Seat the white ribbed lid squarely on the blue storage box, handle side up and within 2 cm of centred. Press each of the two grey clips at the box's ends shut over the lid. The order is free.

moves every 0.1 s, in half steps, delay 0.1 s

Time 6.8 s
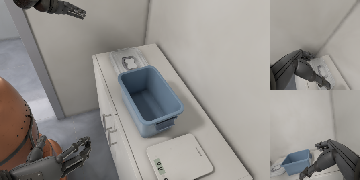C549 R469596299515542589599486490080t513490603i518589604m503590605r489590602e394525278 L453603443591541499517460410081t513510603i518411604m503411605r489410602e361522416

hold
R500504500 L500504500
R500518500e500518500 L500518500e500518500
R500534500e498536500 L500534500e498536500
R500546500e502546500 L500546500e502546500
R500552500e513546501 L500552500e508544500
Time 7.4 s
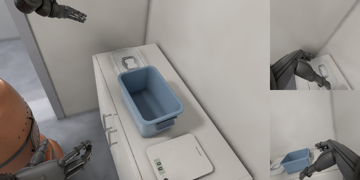C549 R469602299515542589599486490080t513490603i518589604m503590605r489590602e395528278 L453609443591541499517460410081t513510603i518411604m503411605r489410602e362526416

R500550500e508544500 L500550500e506544501
R500544500e502542500 L500544500e500542500
R498538498e498540500 L498538500e498540500
R498534500e494538499 L498534500e496538499
R500524500e483536497 L500524500e487536499
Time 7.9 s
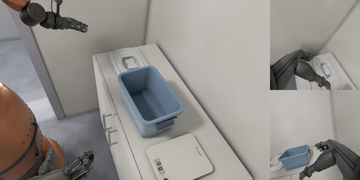C549 R469614299515542589599486490080t513490603i518589604m503590605r489590602e396540278 L453621443591541499517460410081t513510603i518411604m503411605r489410602e363538416

hold
hold
hold
hold
hold
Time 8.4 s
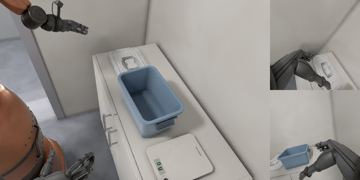C549 R469616299515542589599486490080t513490603i518589604m503590605r489590602e394545278 L453623443591541499517460410081t513510603i518411604m503411605r489410602e361542415

hold
Li499500500m500511500r500504501
Li497500500m500533492r500523499
Li496500500m501547473r501550481
Li496500500m502538461r502549460
Lm502519467r503528457
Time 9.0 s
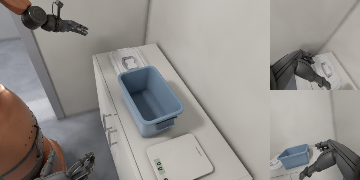C549 R469616299515542589599486490080t513490603i518589604m503590605r489590602e394545278 L453623443591541499517460410070t513510603i515411604m504445596r489438599e361542415

Lm501505483
Lm500501494
Lr500500497
R507500503 L502502502496496499500
R522502508502502500500 L511508504483488497500
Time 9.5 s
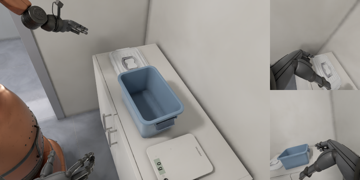C549 R469616299515542589599486490080t513490603i518589604m503590605r489590602e394545278 L453623443591541499517460410061t513511603i513411604m505463563r492466557e361542415

R542506514504502501500 L522516506469478496500
R557508519505502503500 L531522510458468497500
R566508521507502503500e563514519 L535526511452462496500
R570510520506504501500 L537528511448460495500
R570510522506504501500 L537528511447460493500
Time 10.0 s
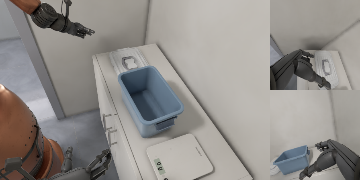C549 R481618303515539591599488488080t513490603i518589604m503590605r489590602e405547280 L459628445592539509534435432061t513511603i513411604m505464562r492466556e370544414

R570508522506504501500 L537526511447460493500
R568508520506504501500 L535526511448460495500
R568508522507504503500 L535528511448460495500
R568510522507504503500 L535528511447460493500
R570508522506504501500 L533528511445460493500
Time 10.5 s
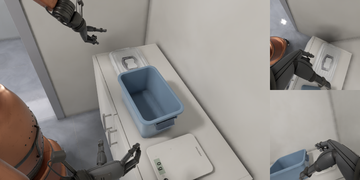C549 R500620309518534592598490485080t513490603i518589604m503590605r489590602e420553286 L469635449588541523545412485061t513511603i513411604m505464562r492466556e380550419

R570508520506504501500 L533528511446460495500e519546563
R568510520506504501500 L533530511448460495500e517554570
R568510520507504503500 L533532511447460493500e512560569
R568508520507504503500 L531532510447460493500e508566568
R568508520506504501500 L529532510448460495500e505570564
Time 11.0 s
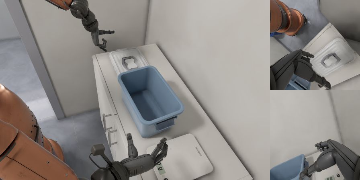C549 R519623315520528594598493481080t513490603i518589604m503590605r489590602e433561291 L478644452580550533534417544061t513511603i513411604m505464562r492466556e385563436

R568508522506504501500 L529534510449460492500e505574560
R568510522506504501500 L528538508449460492500e502580559
R568510520507504503500 L524538509447462493500e497582556
R568508522507504503500 L522538510447462493500e494584550
R570508522506504501500 L520540508449460492500e491588545
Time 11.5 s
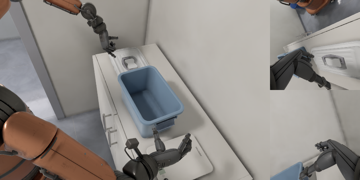C549 R537625321522523595598496478080t513490603i518589604m503590605r489590602e443573296 L486654455570563534505448586061t513511603i513411604m505464562r492466556e386583452

R570508520506504501500 L515544505450460494500e486590540
R568508520506504501500 L511546504448462495500e483596536
R564506521506504501500 L509546504454466493500e481590528
R553508517504504501500 L505552503470476494500e484584520
R539506510 L500546500485486497500e490566512
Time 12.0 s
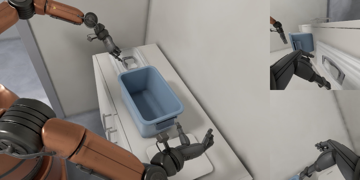C549 R556627327524518595597499476080t513490603i518589604m503590605r489590602e452589300 L490666456563573526469493595061t513511603i513411604m505464562r492466556e382608462

R519500504 L500526498e496530503
L500506498498500498500
hold
hold
hold
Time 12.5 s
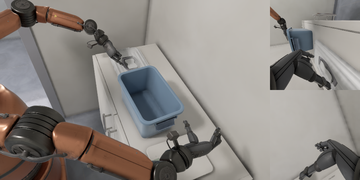C549 R561628329525517595597500474080t513490603i518589604m503590605r489590602e455596301 L490672456563574524464501593061t513511603i513411604m505464562r492466556e381616463

L503514487500502500500
L505528476498504500500
L505532483
L501530494
L500526498
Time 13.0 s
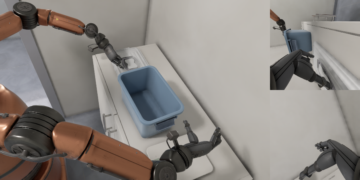C549 R561628329525517595597500474080t513490603i518589604m503590605r489590602e454595301 L491677453563575522465501594061t513511603i513411604m505464562r492466556e382620462

L498520500
L491510498
L480504494
L467502489
L460500486
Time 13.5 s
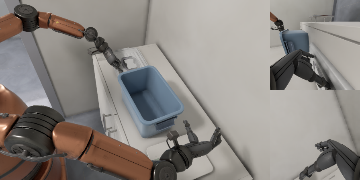C549 R561628329525517595597500474080t513490603i518589604m503590605r489590602e454595301 L489681452563575522465501594061t511511603i512411604m505464562r492466556e381622463

L465500487t502500500i501500500
L474498491
L487490495t502500500
L498478498t502500500i501500500
L504466501498500502500
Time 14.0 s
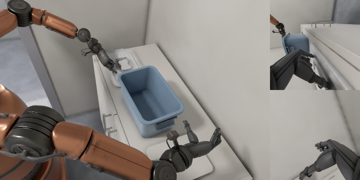C549 R561628329525517595597500474080t513490603i518589604m503590605r489590602e454595301 L481680449563575522465501594061t513511603i513411604m505464562r492466556e374618466

L509460502t499500500
L528462508499500504500t499500500
L549470518497500505500i499500500
L564482523497500505500
L566494523497500505500
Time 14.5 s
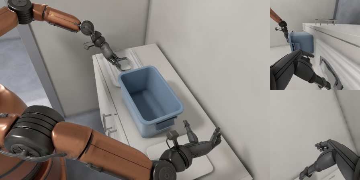C549 R561628329525517595597500474080t513490603i518589604m503590605r489590602e454595301 L487671452561577521465502594061t513511603i513411604m505464562r492466556e380614464

L559498518499500504500
L544498515501500504500
L522498510500500502500e532518479
hold
L500500502
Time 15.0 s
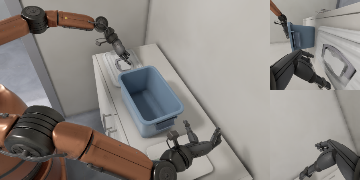C549 R561628329525517595597500474080t513490603i518589604m503590605r489590602e454595301 L501671456558579519466502594061t512511603i512411604m505464562r492466556e395620455

hold
hold
hold
hold
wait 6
L498512500
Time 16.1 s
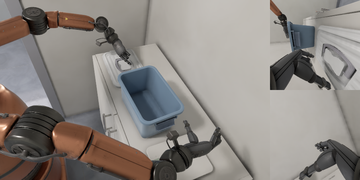C549 R561628329525517595597500474080t513490603i518589604m503590605r489590602e454596301 L501671456558579520466502594061t512511603i512411604m505464562r492466556e395621455

L498528500
L498538502500498502500
L500538502
L500532500
L500524500
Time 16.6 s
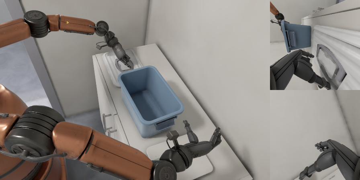C549 R561628329525517595597500474080t513490603i518589604m503590605r489590602e454596301 L501678457557580520465501594061t512511603i512411604m505464562r492466556e396625454

L500518500
L500514498
L500512500
L498510500
Li501500500
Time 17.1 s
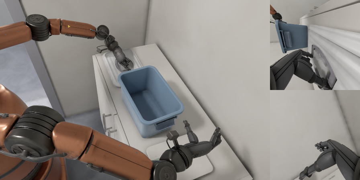C549 R561628328525517595597500474080t513490603i518589604m503590605r489590602e454596301 L501683457557579520465501594061t511511603i512411604m505464562r492466556e396628453

Lt503500500
hold
Lt504500501i502500501
Lt505499501i503501501
hold
Lt503499501i502505502
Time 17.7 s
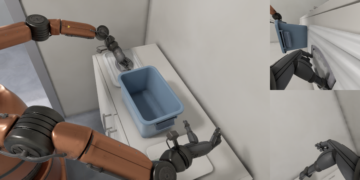C549 R561628328525517595597500474080t513490603i518589604m503590605r489590602e454596301 L501683457557579520465501594061t511511603i512411604m505464562r492466556e396628453

Li501505502
Lt502499500
Li501505501
hold
Lt502498501i502506501
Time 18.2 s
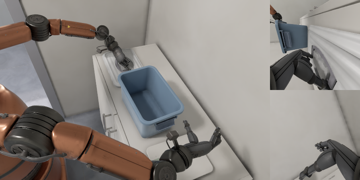C549 R561628328525517595597500474080t513490603i518589604m503590605r489590602e454596301 L501683456557579520465502594061t511512602i511413604m505464562r492466556e396628453

Lt502487503i502509502r500500499
Lt502478504i502517504m500500498r500500497
Lt502471503i502524503m500500497
Lt503474502i503523502r500500497
L500508500i503524502m500500497
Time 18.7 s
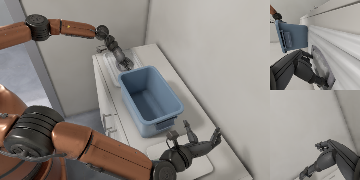C549 R561628328525517595597500474080t513490603i518589604m503590605r489590602e454596301 L501683457557579520465502594054t510506604i511416605m505463560r492466553e396628453

Li503523503r500500498
L500504500t504477502m500500497r500500498
L498494500
L498472500m500500497r500500498
L498438502
L498406502t500477502m500500498r500499498
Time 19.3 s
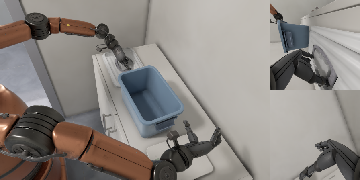C549 R561628329525517595597500474080t513490603i518589604m503590605r489590602e454596301 L501679457557580520465501594053t513506604i513416605m505463555r492466550e396626453

L498388502498500502500
L498378502498498502500i500523502m500499498
L498374502r500499499
L500378492500498502500
L510388469498498502500
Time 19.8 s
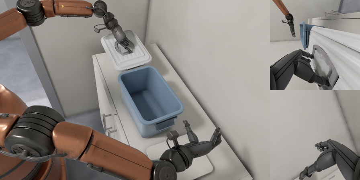C549 R561628329525517595597500474080t513490603i518589604m503590605r489590602e454596301 L500648458556580521464501593054t512506604i512417605m505462553r492465548e394609455

L520412441498498502500
L530450412500498502500
L539482394501496504500
L541496385
L541498383498498502500t499476502r499499499
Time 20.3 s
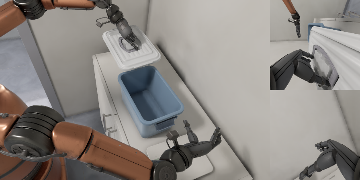C549 R561628329525517595597500474080t513490603i518589604m503590605r489590602e454596301 L508633437552582522461500592054t512506604i512417605m505462553r492464547e399597447

L541500383
L541500385500498502500
L541500385500496502500
L541498383
L541500383498498502500
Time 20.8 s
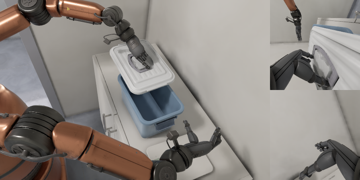C549 R561628329525517595597500474080t513490603i518589604m503590605r489590602e454596301 L520634403550583523459500591054t511506604i512417605m505462553r491463546e414594428

L538502388
L534510401500498502500
L526514421
L515520454
L505518485
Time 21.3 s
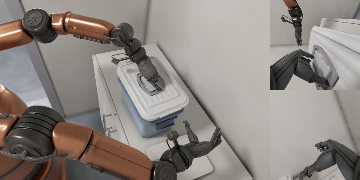C549 R561628328525517595597500474080t513490603i518589604m503590605r489590602e454596301 L528637380548585523458499591054t511506604i512417605m505462553r491463546e423598409

hold
hold
L500498500
hold
hold
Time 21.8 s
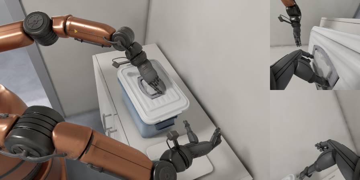C549 R561628328525517595597500474080t513490603i518589604m503590605r489590602e454596301 L529639379548584523458499591054t511506604i512417605m505462553r491463546e423600407

hold
L496502503498500500500
L495504503496500503500
L495506505
L495508503496500501500
L495508503496500501500
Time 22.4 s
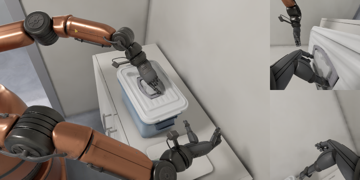C549 R561628329525517595597500474080t513490603i518589604m503590605r489590602e454596301 L528640380547586521458501591054t511506604i512417605m505462553r491463546e423600409

L497508505t501476502
L496508503498502502500
L498510500
L498510500
L500508500
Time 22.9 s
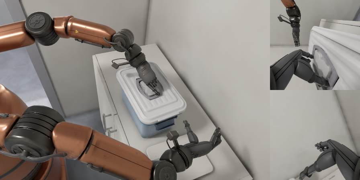C549 R561628329525517595597500474080t513490603i518589604m503590605r489590602e454596301 L527643381547586519459502591054t511506604i512417605m505462553r491463546e423602410

L500506500
L498506498
L498506500
L498506500
L500508500
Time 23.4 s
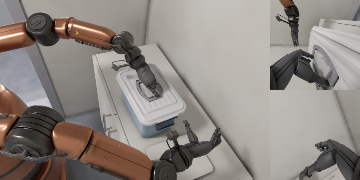C549 R561628329525517595597500474080t513490603i518589604m503590605r489590602e454596301 L527645381547586519459502591054t511506604i512417605m505462553r491463546e423602411

L500508500
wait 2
Lt501485502i500513502
Lt500498501i500502501
L500498500t500502500i500499500
Lt500503499i500497499
L500498502t500503499
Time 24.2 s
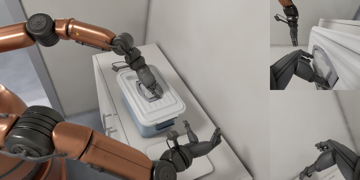C549 R561628329525517595597500474080t513490603i518589604m503590605r489590602e454596301 L527646381546586520459502591057t511508604i511415605m505462553r491463546e423603411

L500496502
Li500498499
hold
Lt501500500i501497499m500501504r500501503
hold
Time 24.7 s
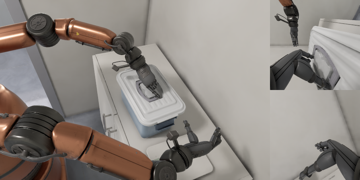C549 R561628329525517595597500474080t513490603i518589604m503590605r489590602e454596301 L527646381546586519459502591060t511511603i512415605m505463553r491464547e423603410

hold
Lt501500500m500500503r500501503
R498502500 L500496500m500500504r501501504
R498508500 L500488500m500500504r501501504
R498514502 L498474500498498500500m500500503r500501503
R496520503 L497452505490492500500t501500500m500500502r500501502
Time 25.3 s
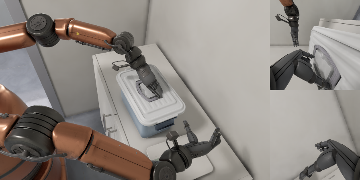C549 R561629329525517595597500474080t513490603i518589604m503590605r489590602e455596301 L528644381546586519458502591060t512511603i512413605m505464560r492466553e423602410

R497524505 L495438515478486501500
R497526505 L491440535462478504500m500500501r500500501
R497528505 L486452552450470504500
R495528505 L483470563444468506500
R495526503 L480486570444468506500
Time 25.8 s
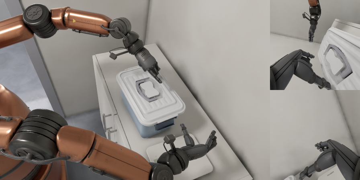C549 R560636330525517595597500474080t513490603i518589604m503590605r489590602e455599301 L526632387543590504444523580060t513511603i512413604m505464562r492466555e419598419

R496526503 L480496572444468506500
R496528503 L479502574444468506500
R497526505 L479506574446468505500
R497526505 L478508572446466505500e453540569
R497526505 L478508570446466505500
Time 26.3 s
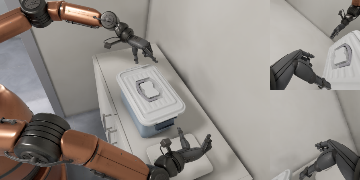C549 R559643331525517595597500474080t513490603i518589604m503590605r489590602e456603301 L520630405542586470423551539060t513511603i512413604m505464562r492466555e407602441

R497528505 L478508572444468504500
R496526503 L478510570444468504500
R496526503 L478518568446468505500
R496526503 L479528564446468505500
R497528505 L481540557446468505500
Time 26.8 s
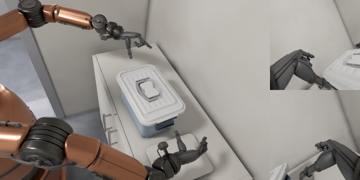C549 R559651332525517595597500474080t513490603i518589604m503590605r489590602e457607301 L515632423552565445417554485060t513511603i512413604m505464562r492466555e394612455

R497528505 L487554544446468505500
R496526503 L492566528446466505500
R496526503 L495572513446466505500
R496526503 L496574503446468505500
R496526503e502520508 L499576494446468503500
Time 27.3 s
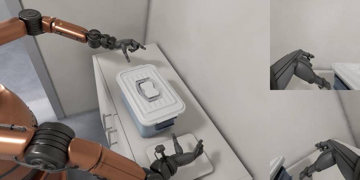C549 R558658333525517595597500474080t513490603i518589604m503590605r489590602e458613302 L512646433568537437427529438060t513511603i512413604m505464562r492466555e387627459

R497528505 L500576492451470502500
R499522504 L500566492468480503500
R498516500 L501554494484490503500
R498506500 L501528496494496501500e499530488
L500508498e499514496
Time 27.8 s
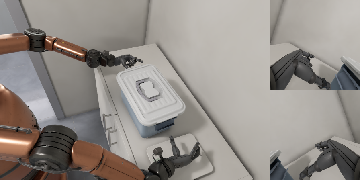C549 R557664334525517595597500474080t513490603i518589604m503590605r489590602e458618303 L513664432581517443442501418060t513511603i512413604m505464562r492466555e387647454

Le498502500
hold
hold
hold
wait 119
R488502529 L508494478506502491500
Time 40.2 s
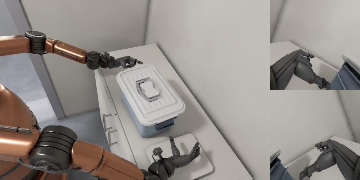C549 R557665334525517595597500474080t513490603i518589604m503590605r489590602e458618303 L513665432581517444443501418060t513511603i512413604m505464562r492466555e387649453

R477504556500500502500 L517488455514504481500
R476502558 L520486449517504474500
R480500543 L517486455517504474500
R489492525 L509486474511502483500
R497484507 L502484491
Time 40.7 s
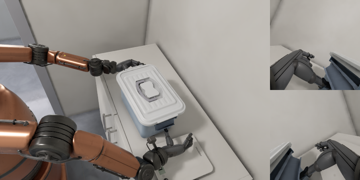C549 R553665345525517595597501474080t513490603i518589604m503590605r489590602e458612307 L516662423582510443442520421060t513511603i512413604m505464562r492466555e389662443

R503484493 L495486507
R505490485 L493490514
R506490482 L492490518
R506488482 L491486516t502499501
R506484482t503499500 L491484516
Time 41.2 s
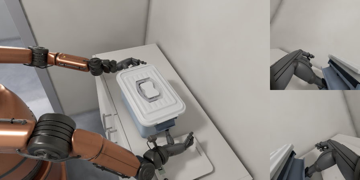C549 R553663343525517595597501474080t511490603i518589604m503590605r489590602e458610307 L516659424582509443443523421061t511511603i512413604m505464562r492466555e388662443

R507480484 L491482516t503499500
R507474486t504499500 L493476516
R506470489500500500500 L495470513t501500500
R504468491 L496466509
R501466494 L495466505
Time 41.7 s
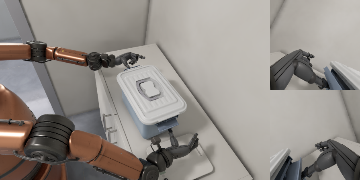C549 R555657339525517595597500474080t512489603i518589604m503590605r489590602e457608305 L514654428582509443443522421059t513510603i512413604m505464562r492466555e387657448

R500466498 L498464500
R498466502t499500500e496472509 L502468498
R496478509 L504478491
R493488514 L505488487t499500500
R493496514t499500500 L506494482
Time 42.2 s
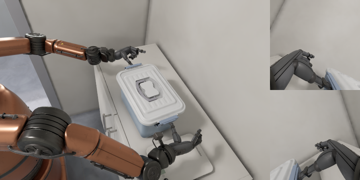C549 R555649340525517595597500474080t513489603i518589604m503590605r489590602e456601306 L514646428582509443442522421060t512510603i512413604m505464562r492466555e388650452

R492498518 L508496480t502500500
R489498527t501497499 L509498476t505501500
R488500531t502494498 L510500471
R492502530t502490497 L510502471t507504499
Rt502484496 Lt508506499
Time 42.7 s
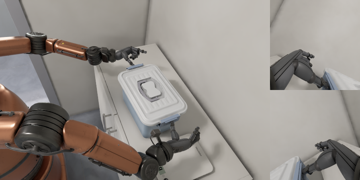C549 R554648341525518595597501474075t511501606i518589604m503590605r489590602e456599306 L515645426582510443442522421056t508506604i512413604m505464562r492466555e389648451

Rt503477495 Lt509507498
Rt503474493 Lt509508497
Rt503471491 Lt510509497
R499502515t503470489 L503498483
R507502496t503471488 L495498503t510507497e493516497
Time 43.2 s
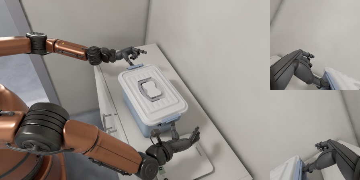C549 R554649341525518595597501474076t512501606i518589604m503590605r489590602e456599306 L515646426581510443442522422057t510508603i512413604m505464562r492466555e389648451

R517498476498500500500t504475488 L485496524500498500500t509505498e482516504
R523488452490502502500t504488493 L475490548506496499500t509502499e471500518
R517470435478502505500t501503502 L463470557514498499500t504499501
R506444429467502509500t498514508 L450444553524502499500t497497502
R497424435461502510500t498516508 L445428540529504500500t494497502
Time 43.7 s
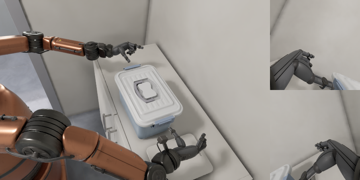C549 R558647332524525594597500475080t515473595i518589604m503590605r489590602e456601303 L510643435581513443442527423064t521514601i512413604m505464562r492466555e383647456

R487426450465502509500 L452432524527504501500t495497502
R487446468475500507500t499506502 L470450511518502500500
R495474485 L486476503510502500500t497499500
R499494496496500501500 Lt498500500
L500500500500500500500
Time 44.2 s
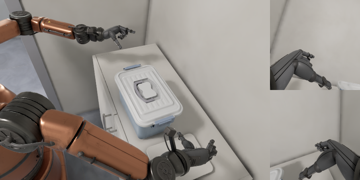C549 R556632320522550584597500474080t513489603i518589604m503590605r489590602e451586303 L500629441580524444440541432060t514510603i512413604m505464562r492466555e373630465

hold
L500498498
hold
hold
hold
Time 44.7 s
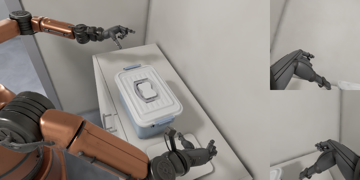C549 R556632320522550584597500474080t513489603i518589604m503590605r489590602e451586303 L500629440580524444440541431060t513511603i512413604m505464562r492466555e373630465

hold
hold
hold
hold
hold
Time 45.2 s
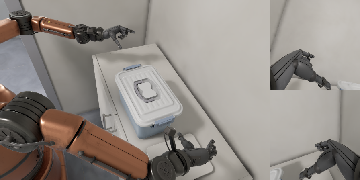C549 R556633320522550584597500474080t513489603i518589604m503590605r489590602e451586303 L500629440580524444440541432060t513511603i512413604m505464562r492466555e373630465

done
